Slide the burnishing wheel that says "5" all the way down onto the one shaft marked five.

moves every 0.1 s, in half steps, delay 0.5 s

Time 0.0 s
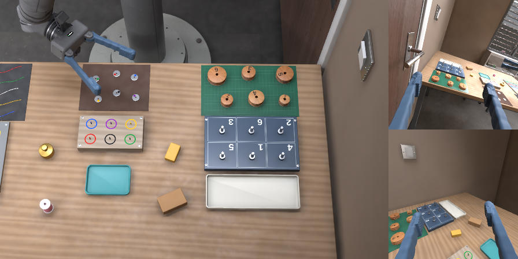C566 R455830436581512443445482418124e427745450 L557831552495513401402482503124e533848691

hold
R498500499499500502500
R493504496496498507500
R482510490489494519500
R469518481480490533500e534502500
R454522474470484548500e551504499
R440524465460478563500e568508500
R430520456451470576500e585512501
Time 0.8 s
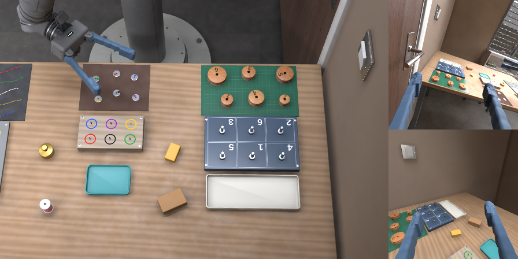C566 R455830436581512443445481418124e427745450 L557831552495513401402482503124e533848691

R423514448443458588500e600520503
R421504438438446597500e615530506
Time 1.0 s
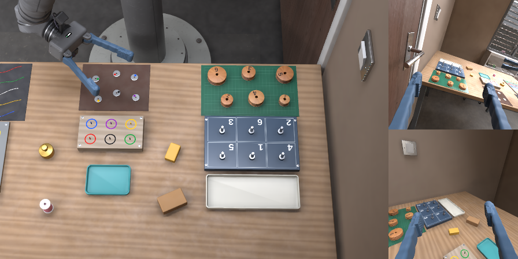C566 R453831435581515444448475418124e428745450 L557831552495513401402482503124e533848691

R426494432436432606500e627544511
R437480426436418613500e638558517
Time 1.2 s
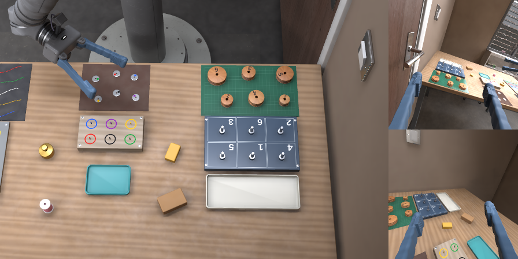C566 R450833433581522446456461419124e431745450 L557831552495513401402482503124e533848691

R457468421437404617500e645574524
R480460418440390617500e647592533
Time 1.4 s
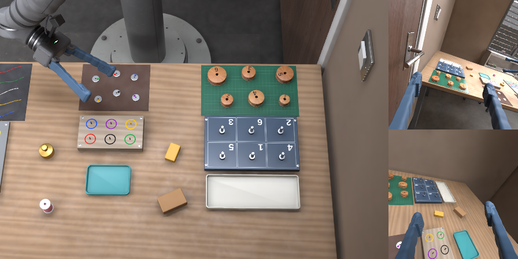C566 R442835428580535451481437424124e441747450 L557831552495513401402482503124e533848691

R513456417447378618500e645610542
R549460421457366616500e641624554
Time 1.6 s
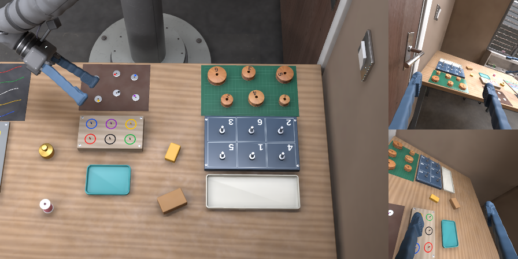C566 R435835423576550457514424437124e451750451 L557831552495513401402482503124e533848691

R582470428468358612500e632636564
R613486441480354607500e618644574
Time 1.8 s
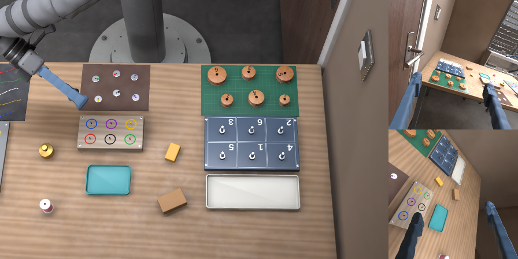C566 R431832416566566465553426459124e462755452 L557831552495513401402482503124e533848691

R637506456491352600500e603646582
R655528472502354593500e588646591
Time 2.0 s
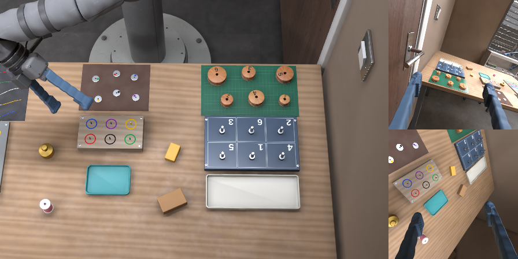C566 R430830411556578471577439484124e468758453 L557831552495513401402482503124e533848691

R665548491513360587500e572642595
R665566509519370579500e556634598
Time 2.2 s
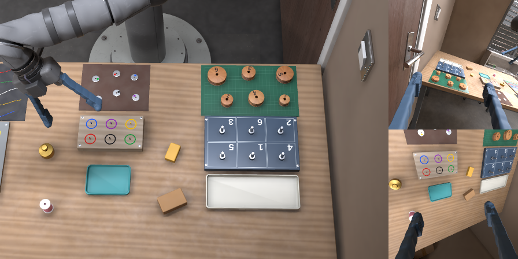C566 R433826405537591479592468522124e480767457 L557831552495513401402482503124e533848691

R657576525524380570500e542620596
R644582538526394562500e530606591
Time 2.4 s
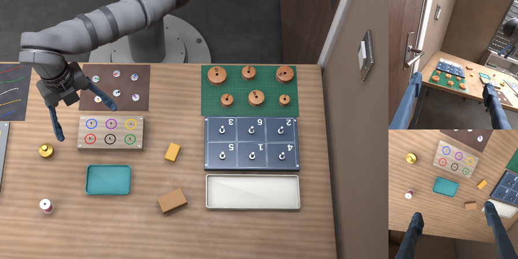C566 R442825400515598485580497560124e490779463 L557831552495513401402482503124e533848691

R626582544527408555500e521590583
R606576545525422545500e512576573
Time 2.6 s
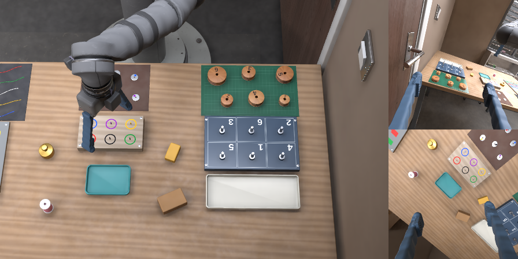C566 R455827398494599488547514587124e498790470 L557831552495513401402482503124e533848691

R584564543521438537500e508558559
R560550535516454527500e504542545
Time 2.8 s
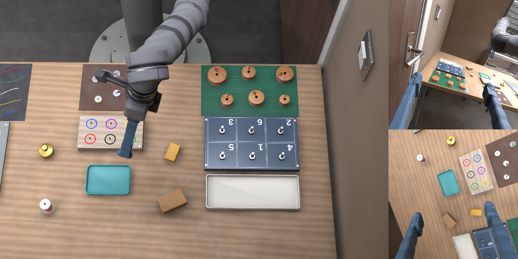C566 R472834399471595488500513599124e504806482 L557831552495513401402482503124e533848691

R537534524511472518500e502526528
R521518512506486508500
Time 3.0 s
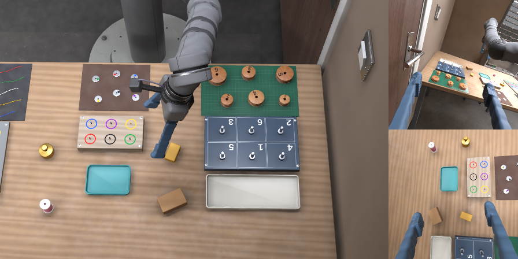C566 R483840402460590485471503596124e506814489 L557831552495513401402482503124e533848691

hold
hold
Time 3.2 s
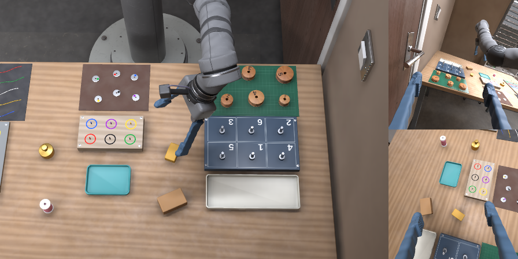C566 R489845405454587483457495590124e507817492 L557831552495513401402482503124e533848691

hold
hold
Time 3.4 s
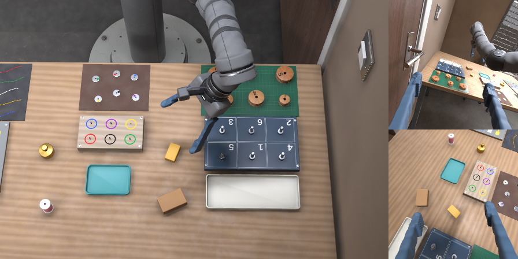C566 R494849408449584481446487583124e507821496 L557831552495513401402482503124e533848691

R508502506498496499500
R518506516498490499495
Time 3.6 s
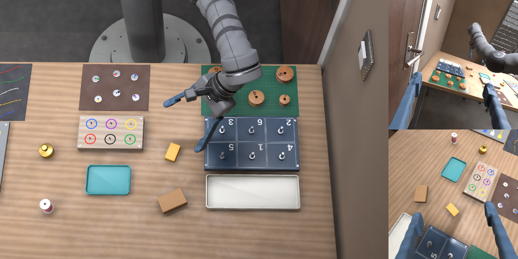C566 R495850409448583480444484581124e507823498 L557831552495513401402482503124e533848691

R537512531496482499500
R549516541494476498500e501540561
R540514536496480499500e489550541
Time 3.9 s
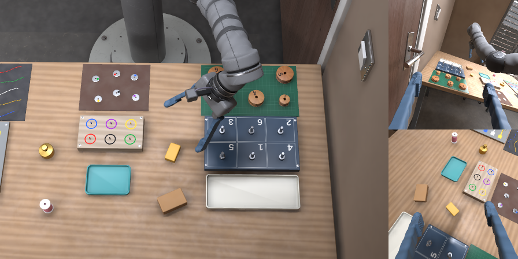C566 R495850409448583480443484581124e507823498 L557831552495513401402482503124e533848691

Re477548509
Re470542483
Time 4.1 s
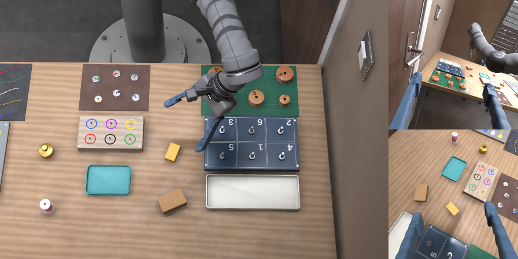C566 R496850409448583480443484581124e507823498 L557831552495513401402482503124e533848691

R505504504500498500496e469538474
R526510522498486499500e473542504
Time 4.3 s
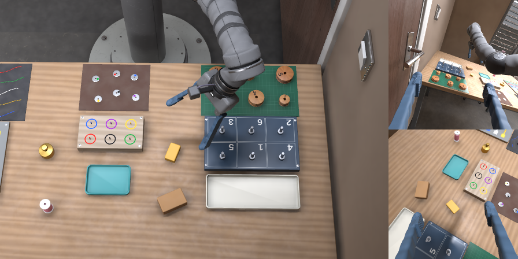C566 R498851411450583477440485578124e508825501 L557831552495513401402482503124e533848691

R555520547494472498495e484548550
R581528569493460496500e485554576
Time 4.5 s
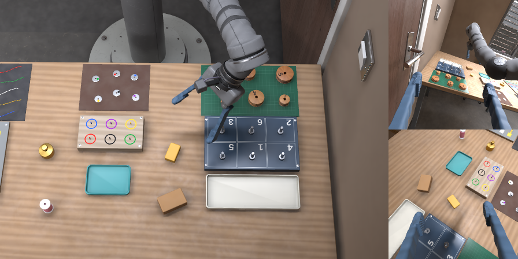C566 R502852415452583472434487574119e508829506 L557831552495513401402482503124e533848691

R593530579490454497495e470566572
R599532581490452497500e450576550
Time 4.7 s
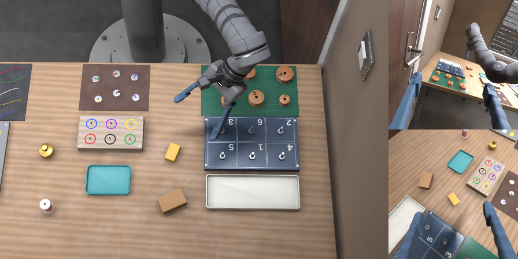C566 R503853416452583471433487573119e505832506 L557831551495513401402482503124e533848691

R599534584490452497496e445574537
R601536585490452497500e442566525
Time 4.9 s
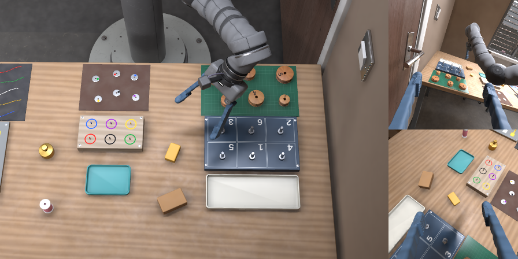C566 R504853417453583470432487572115e503836504 L557831551495513401402482503124e533848691

R601536585491452495495e443558515
R599536587493450496500e448550509
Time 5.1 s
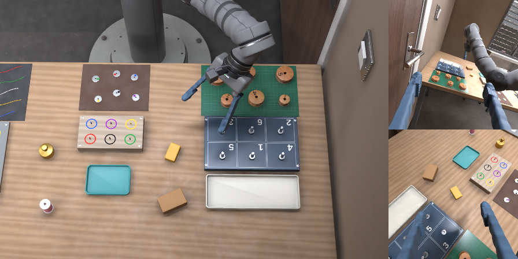C566 R510855422457582463424489564110e502840510 L557831552495513401402482503124e533848691

R598534586493450496495
R599534587491450498500
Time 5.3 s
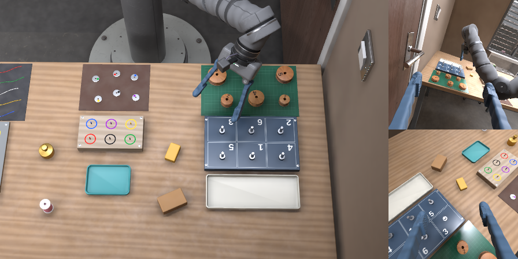C566 R518857428463581455416492554105e498846515 L557831552495513401402482503124e533848691

R599534584490452497495
R601534585491452495500
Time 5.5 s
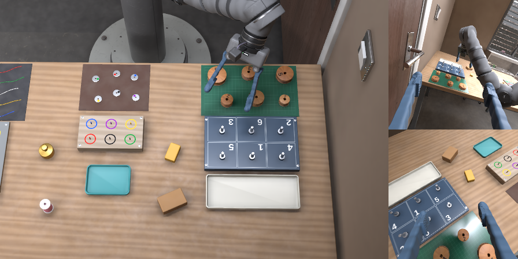C566 R526860435471580447409494542101e494852518 L557831552495513401402482503124e533848691

R599534584491452495497
R593532579491454495500
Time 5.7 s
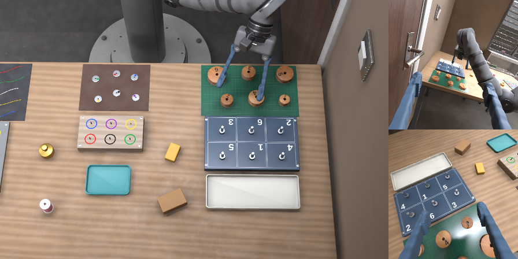C566 R535863442479579442404496529096e489856519 L557831552495513401402482503124e533848691

R584528571493458496500e483512499
R566522556494466495500e487508497
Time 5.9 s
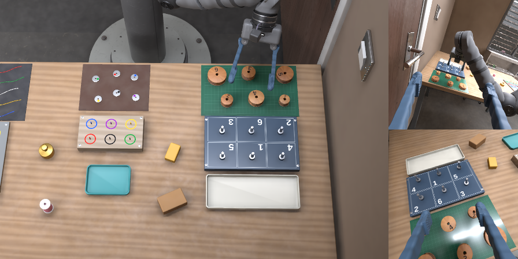C566 R543866449488577437401497515091e486859520 L557831552495513401402482503124e533848691

R547514540495476496500e493506496
R529508522
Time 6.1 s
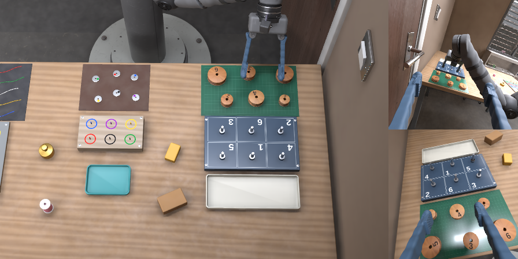C566 R553869458500575433400499499084e482862520 L557831552495513401402482503124e533848691

hold
R506502502501496498500
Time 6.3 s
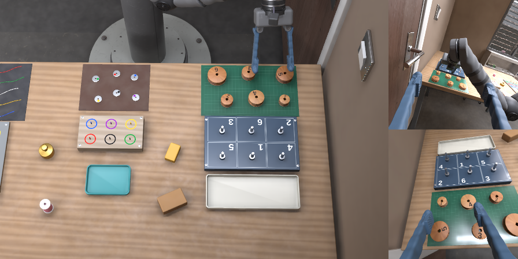C566 R560872465509573432401499486083e481863521 L557831552495513401402482503124e533848691

hold
hold
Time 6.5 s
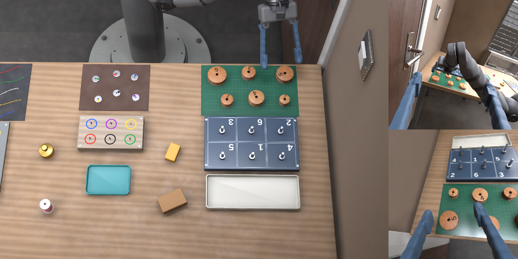C566 R565873469515572432402499478083e481863521 L557831552495513401402482503124e533848691

hold
R500504494499500502482
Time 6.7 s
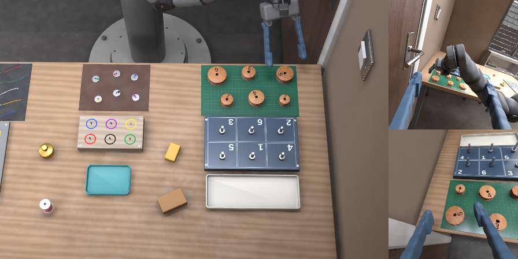C566 R568874471518571432404500474083e480864521 L557831552495513401402482503124e533848691

R501510490
R501522483
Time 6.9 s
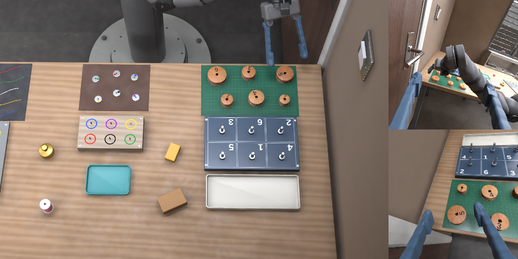C566 R568874472519571432404500473083e480864521 L557831552495513401402482503124e533848691

R501532477
R501544474
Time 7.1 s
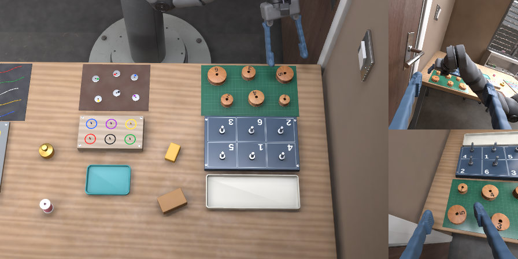C566 R568874472520571433404501472083e480864520 L557831552495513401402482503124e533848691

R499550476
R500548482
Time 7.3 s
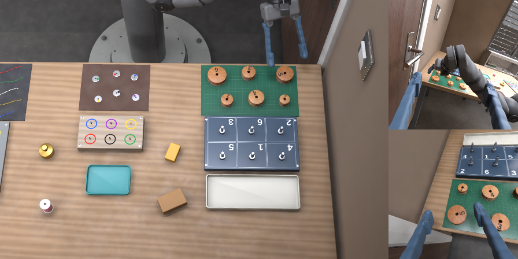C566 R568875471520571432404500472083e480864520 L557831552495513401402482503124e533848691

R501542490
R500530494
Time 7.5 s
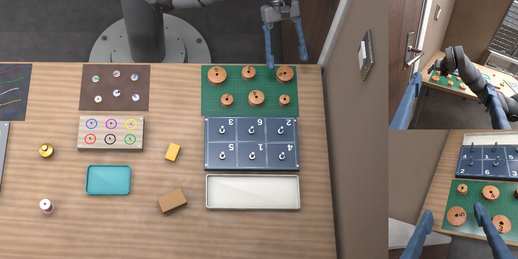C566 R569876470519571432404500472080e480864520 L557831552495513401402482503124e533848691

R500522497
hold
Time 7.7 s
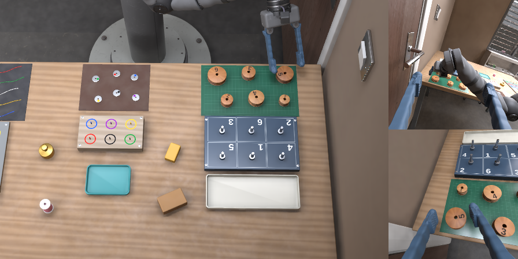C566 R569881467519571432404499472065e478865518 L557831552495513401402482503124e533848691

hold
hold
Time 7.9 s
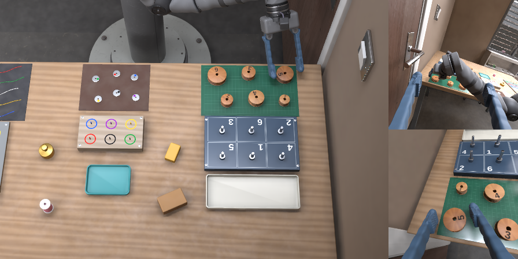C566 R569884466519571432404500472065e478865518 L557831552495513401402482503124e533848691

R500500500500500500460
R500500500500500500460
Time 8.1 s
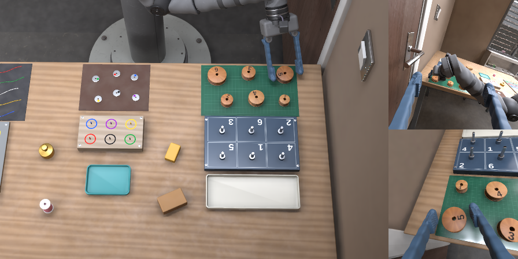C566 R569886466519571432404500472065e477865518 L557831552495513401402482503124e533848691

R500500500500500500460
R500500500500500500460
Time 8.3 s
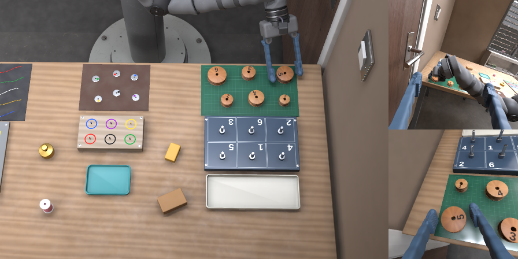C566 R569888466519571432404500472065e476866518 L557831552495513401402482503124e533848691

R500500500500500500460
R500500500500500500490
R500500500500500500490
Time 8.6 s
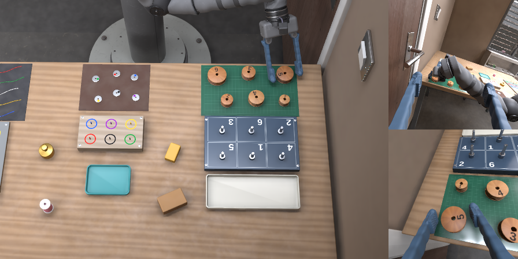C566 R569888466519571432404500472065e476866518 L557831552495513401402482503124e533848691

R500500500500500500490
hold
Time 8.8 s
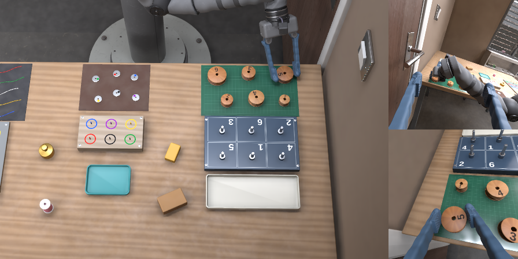C566 R569888466519571432404500472048e476866518 L557831552495513401402482503124e533848691

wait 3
R500488500500498500500
R500474500500494500500
R500454497500486500500e493500484
R497438495500480500500e488502474
R490432484500470500500
R481434473500464500500
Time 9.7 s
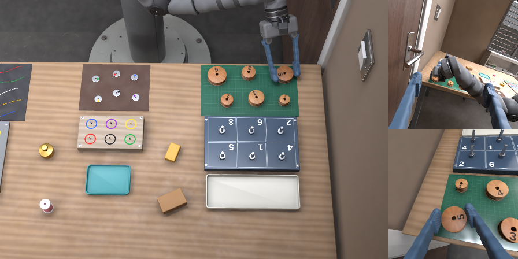C566 R569887466520571432404500472048e476866518 L557831552495513401402482503124e533848691

R467454456500458500500
R457472445500454500500
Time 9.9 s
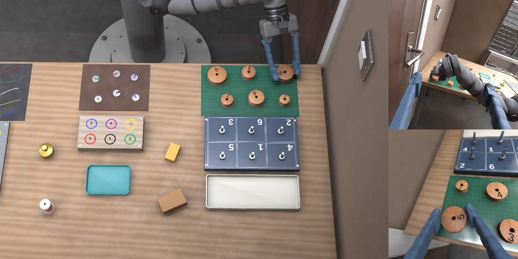C566 R569885466521571433405500470048e476866518 L557831552495513401402482503124e533848691

R451486437500452500500
R449494433500452500500
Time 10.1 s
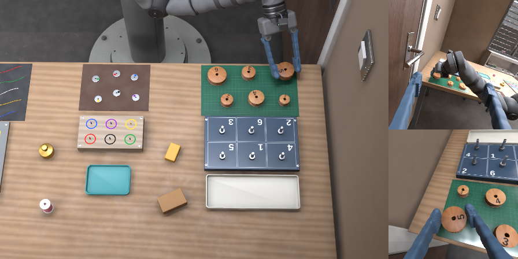C566 R568880465525571434407500464048e476866516 L557831552495513401402482503124e533848691

R448496432498452499500
R446498433500452497500
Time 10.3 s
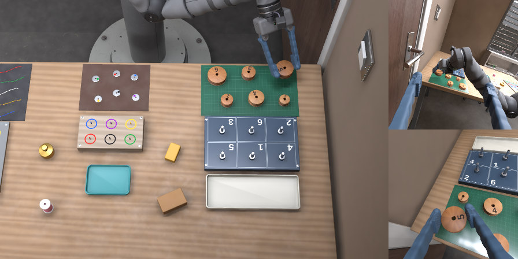C566 R567875463532571437411500455048e473866513 L557831552495513401402482503124e533848691

R445498432501450498500e415500446
R446496433501450498500e450506484
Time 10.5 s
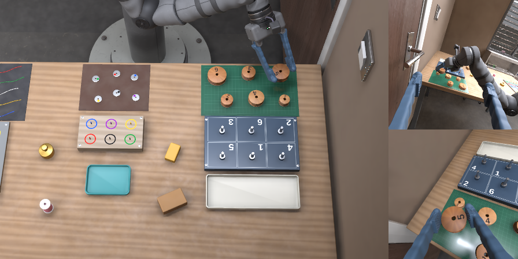C566 R563873458540571442418500443048e468868508 L557831552495513401402482503124e533848691

R448494432500452500500e517514545
R446498433500454500500e570512581
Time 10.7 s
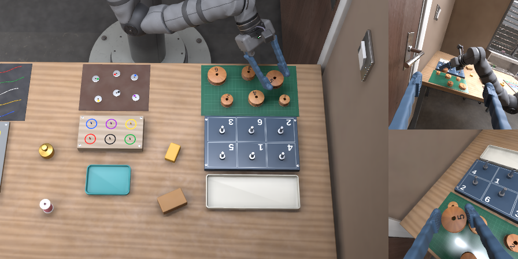C566 R559872453547571448426500433048e460870503 L557831552495513401402482503124e533848691

R444502437500454500500e596496569
R442506438499454502500e589480528
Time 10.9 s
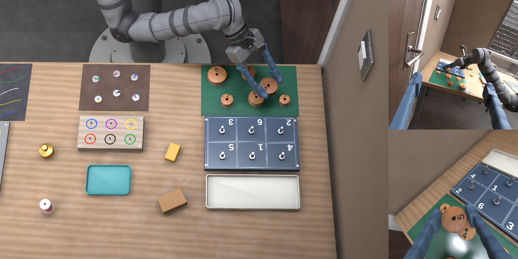C566 R554872447554571455436500423048e453870498 L557831552495513401402482503124e533848691

R444506439499452502500e570468483
R447504439499452502500e544462445
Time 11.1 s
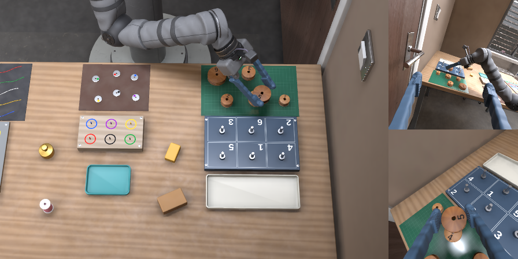C566 R550872441560571464448500415048e447870494 L557831552495513401402482503124e533848691

R447502436500450500500e522456419
R445498435500450500500e502454402
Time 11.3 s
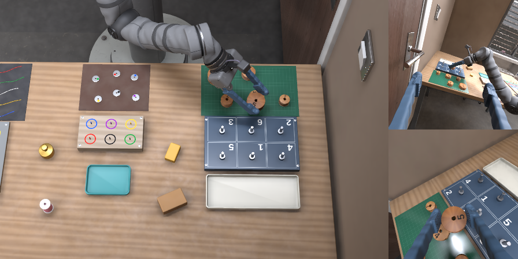C566 R546871435565571472460500408048e451872500 L557831552495513401402482503124e533848691

R443498434500450500500e487448395
R443496434500452500500e475442390
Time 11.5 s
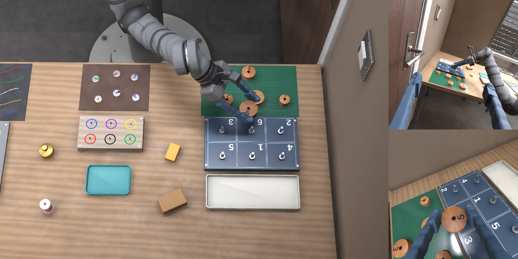C566 R541872430568571480472500404048e459871504 L557831552495513401402482503124e533848691

R442496432500452500500e469436388
R442496432500452500500e464426388
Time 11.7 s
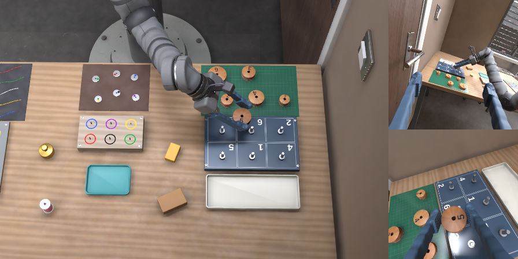C566 R536872425570571490486500401048e463868501 L557831552495513401402482503124e533848691

R439498433498452499500e461414388
R441498434498452499500e466400392
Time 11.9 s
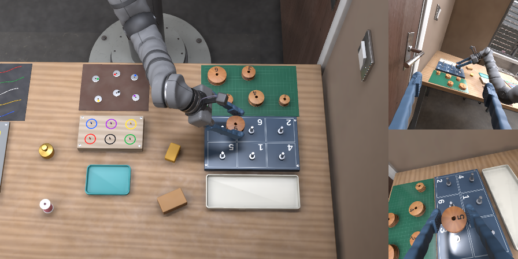C566 R532873420571571500500500400048e464864493 L557831552495513401402482503124e533848691

R444498439498456499500e473392401
R449498446500462500500e484386413
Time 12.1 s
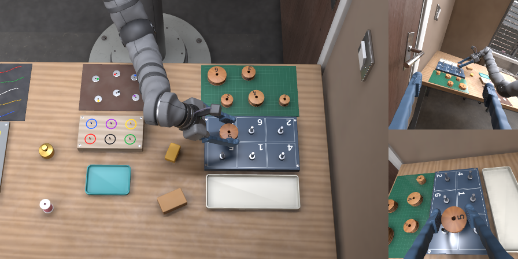C566 R527872414570571510514500401048e463860484 L557831552495513401402482503124e533848691

R460500458499472502500e492400433
R471500473499480502500e495420454
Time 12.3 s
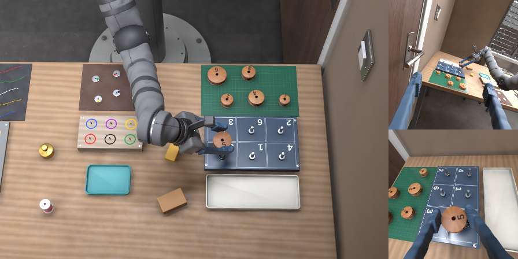C566 R523872409568571520528501404048e460854475 L557831552495513401402482503124e533848691

hold
R492500494
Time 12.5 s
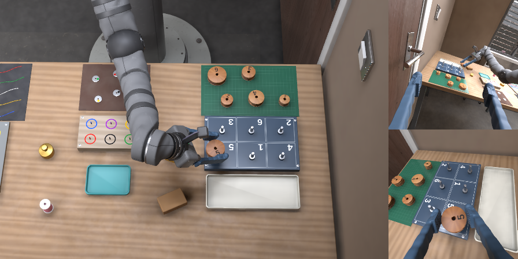C566 R518872403565570529541500409048e457846465 L557831552495513401402482503124e533848691

hold
hold
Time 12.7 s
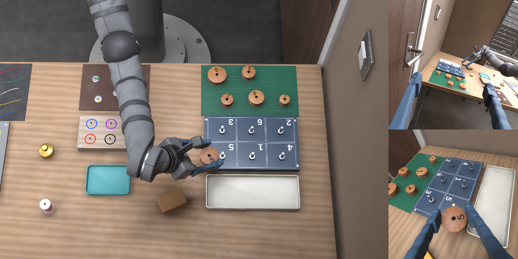C566 R514872399561570536551500414048e455836457 L557831552495513401402482503124e533848691

hold
hold
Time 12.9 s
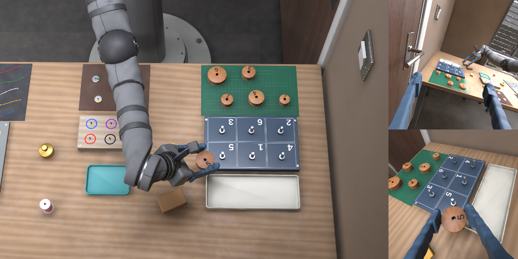C566 R512872396559570539555500417048e455829453 L557831552495513401402482503124e533848691

R512502508
R524504515e524516515
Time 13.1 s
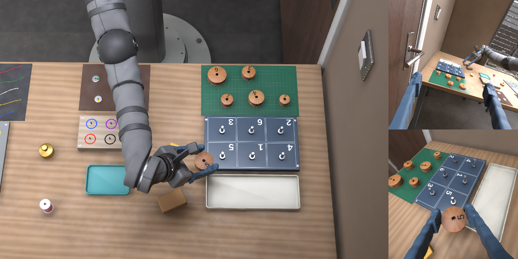C566 R511872396559571540556500417048e455826452 L557831552495513401402482503124e533848691

R545506530
R560506540
R562508542
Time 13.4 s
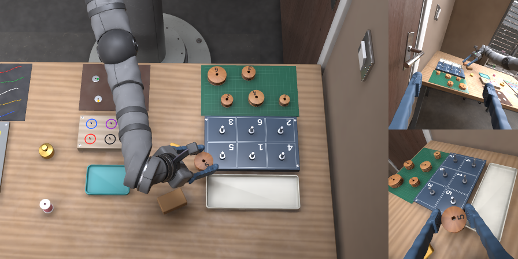C566 R511872396558571540556500417048e455826451 L557831552495513401402482503124e533848691

R554510535
R533510523
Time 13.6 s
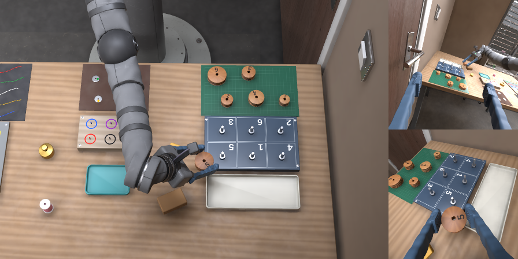C566 R512872396558571540556500417048e455826452 L557831552495513401402482503124e533848691

R518508513
hold
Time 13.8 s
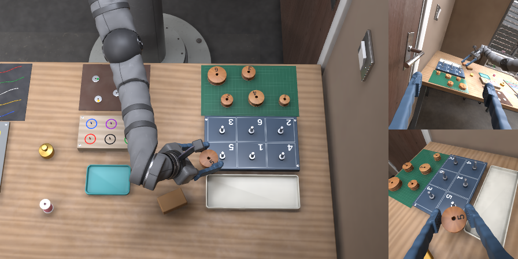C566 R516873399558571540556500417048e457828453 L557831552495513401402482503124e533848691

hold
R500502500
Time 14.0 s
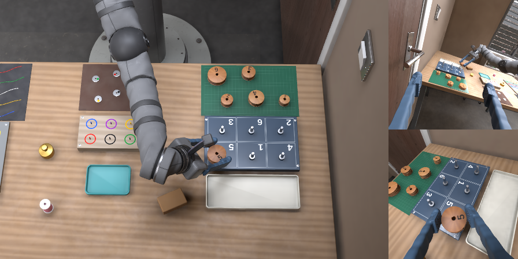C566 R521873402558571540556500417048e461831457 L557831552495513401402482503124e533848691

hold
hold
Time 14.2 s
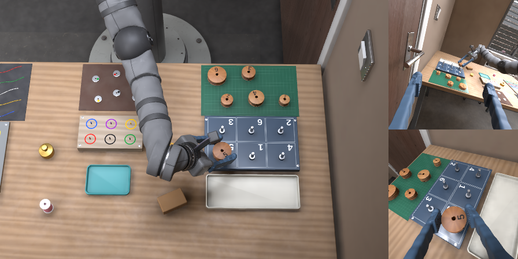C566 R523874404558571540556500417048e463833458 L557831552495513401402482503124e533848691

hold
R500500500500502500500
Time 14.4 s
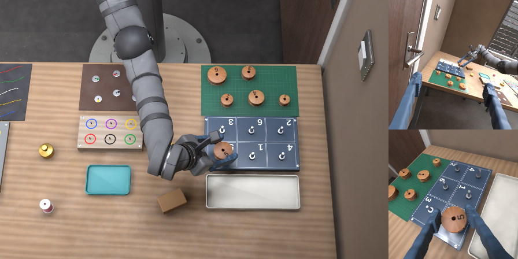C566 R524874405558571540556500417048e464833459 L557831552495513401402482503124e533848691

R500502500
R500506500
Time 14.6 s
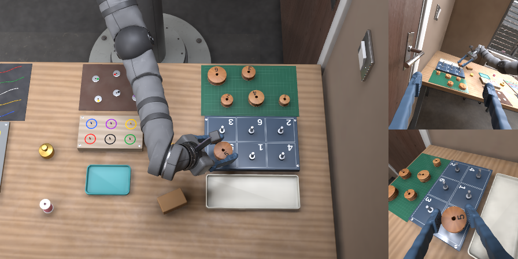C566 R524875405558571540556500417048e464833459 L557831552495513401402482503124e533848691

R500512500
R500518500
R500528500
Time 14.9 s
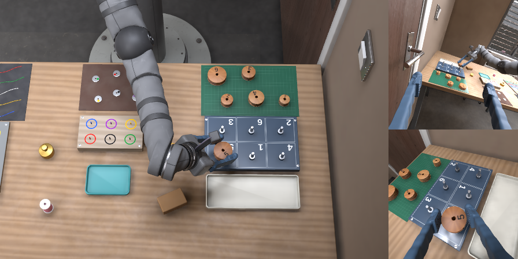C566 R524875405558571540556500417048e464833459 L557831552495513401402482503124e533848691

R501530498
R501526498
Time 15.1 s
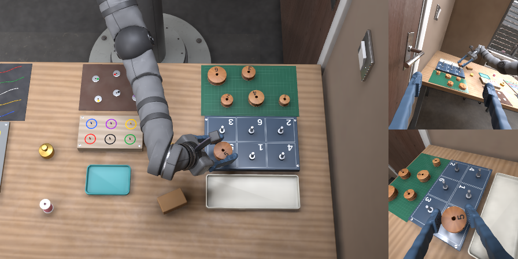C566 R524875405559571539556500417048e464833459 L557831552495513401402482503124e533848691

R501520498499502502500e509500505
R501514498e510502506
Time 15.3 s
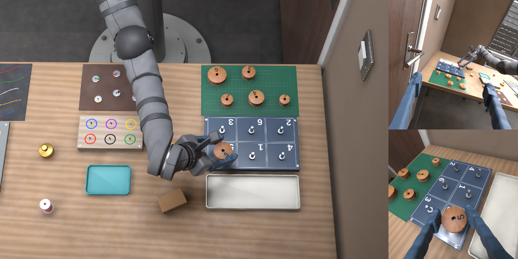C566 R524875405559571539556500417048e464834459 L557831552495513401402482503124e533848691

Re509500505
R498506499
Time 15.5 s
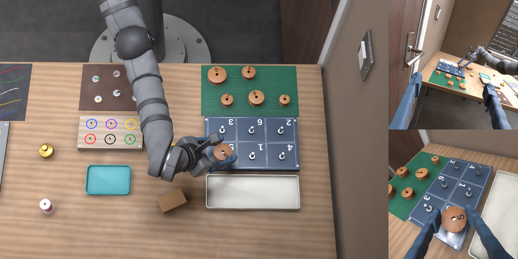C566 R524878405559571540556500417048e464834459 L557831552495513401402482503124e533848691

hold
hold
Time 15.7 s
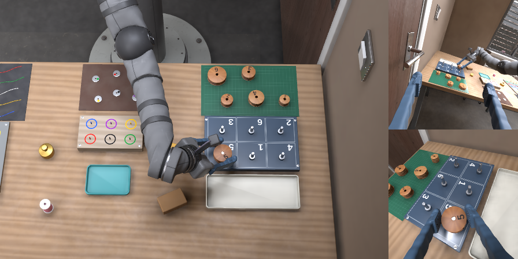C566 R524881405559571539555500417048e464834460 L557831552495513401402482503124e533848691

R501506498500500500520
hold
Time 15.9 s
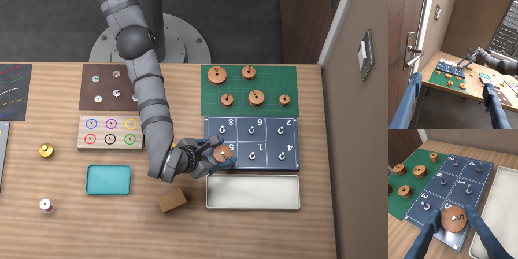C566 R524881405559571539555500416048e465834460 L557831552495513401402482503124e533848691

hold
hold
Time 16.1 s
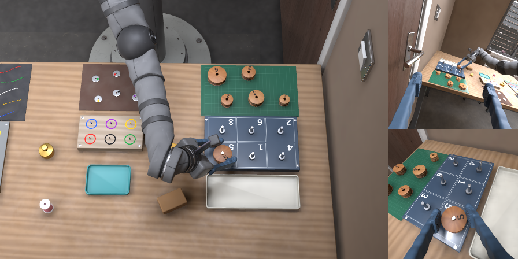C566 R524881405559571539555500416048e465834460 L557831552495513401402482503124e533848691

R500502500
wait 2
R500492500
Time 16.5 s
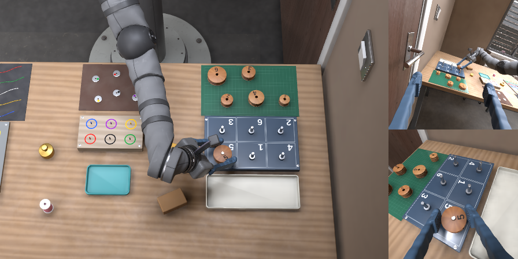C566 R524881405559571539555500416048e465834460 L557831552495513401402482503124e533848691

R500480500
R493460499500502500500
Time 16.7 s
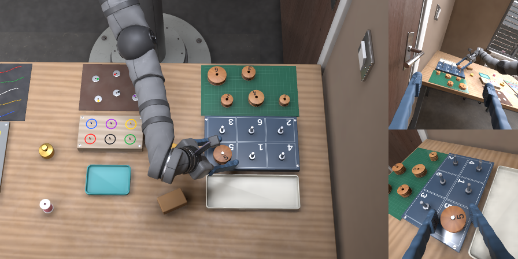C566 R524882404559571539555500416068e465834460 L557831551495513401402482503124e533848691

R483442499500506500500
R467422496500512500500
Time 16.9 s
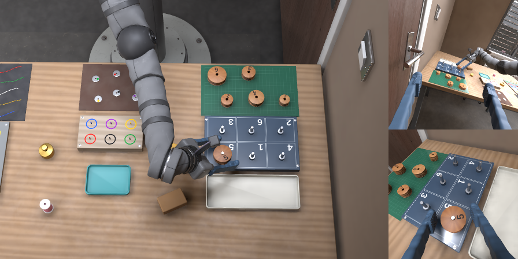C566 R524882404559571539555500416068e465834460 L557831552495513401402482503124e533848691

R454410495500516500500
R444412495501518498500
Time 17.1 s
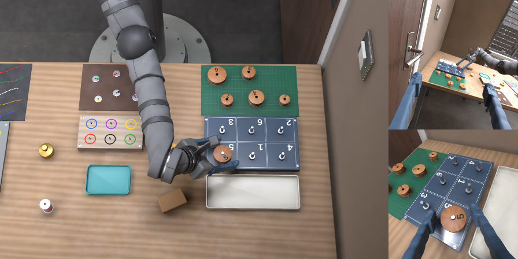C566 R524881404559571539555500416068e465834460 L557831552495513401402482503124e533848691

R443420493501520498500
R451438495501516498500
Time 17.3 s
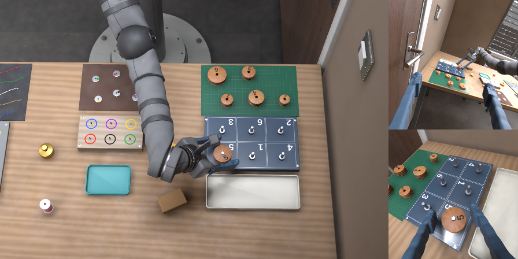C566 R524879404559571539555500416068e465834460 L557831552495513401402482503124e533848691

R464458496501512498500
R480476499
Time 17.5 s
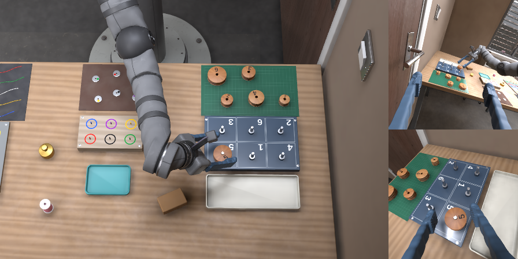C566 R521871404560571536551500414068e462838461 L557831552495513401402482503124e533848691

R490490499
hold
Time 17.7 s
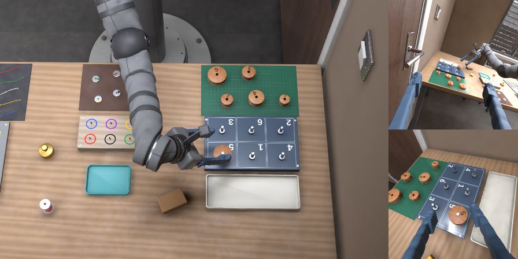C566 R516864403562571532546499411068e458840461 L557831552495513401402482503124e533848691

hold
hold
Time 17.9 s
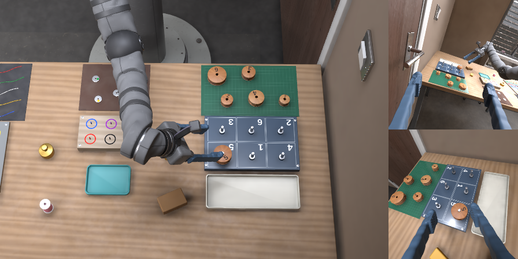C566 R513860403564571529542499409068e456841461 L557831552495513401402482503124e533848691

hold
hold
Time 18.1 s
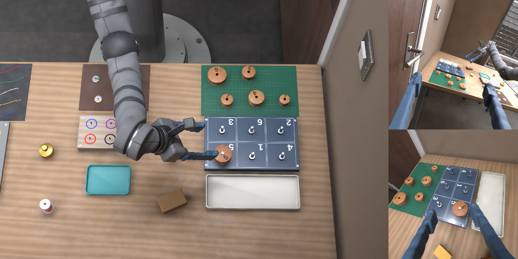C566 R511857403565571528540499408068e454842461 L557831552495513401402482503124e533848691

hold
hold
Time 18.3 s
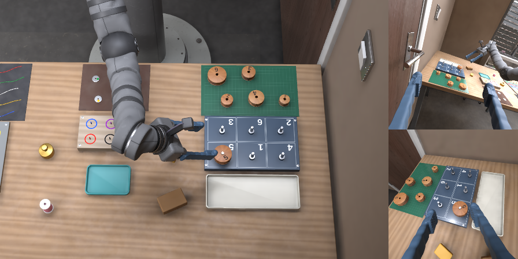C566 R510857403565571528540499408068e453842461 L557831552495513401402482503124e533848691

hold
hold
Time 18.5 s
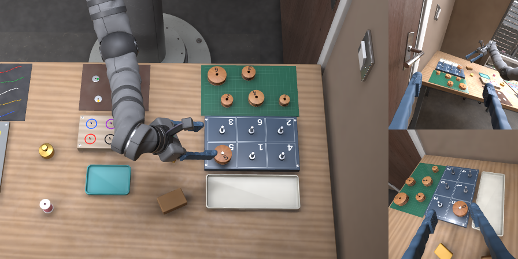C566 R510857403565571528540500408068e453842461 L557831552495513401402482503124e533848691

hold
hold
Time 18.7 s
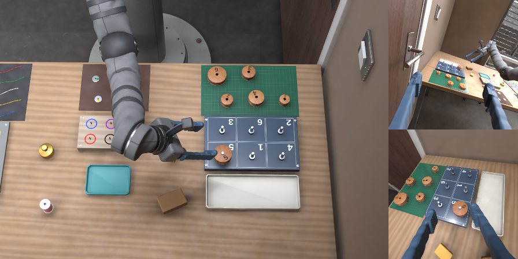C566 R510857403565571528540500408068e453842461 L557831552495513401402482503124e533848691

hold
hold
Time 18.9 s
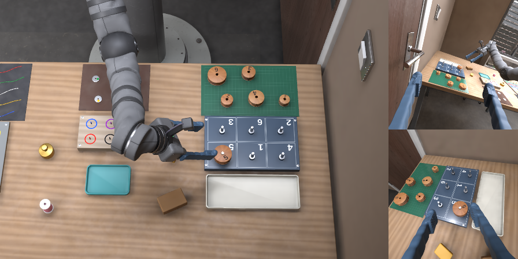C566 R510857403565571528540500408068e453842461 L557831552495513401402482503124e533848691

hold
hold
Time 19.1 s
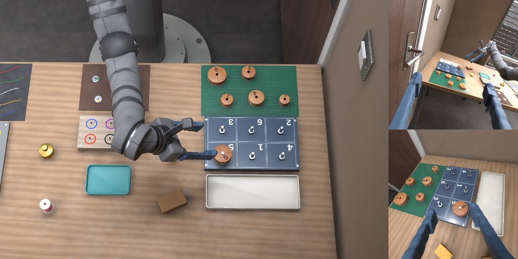C566 R510857403565571528540500408068e453842461 L557831552495513401402482503124e533848691

done
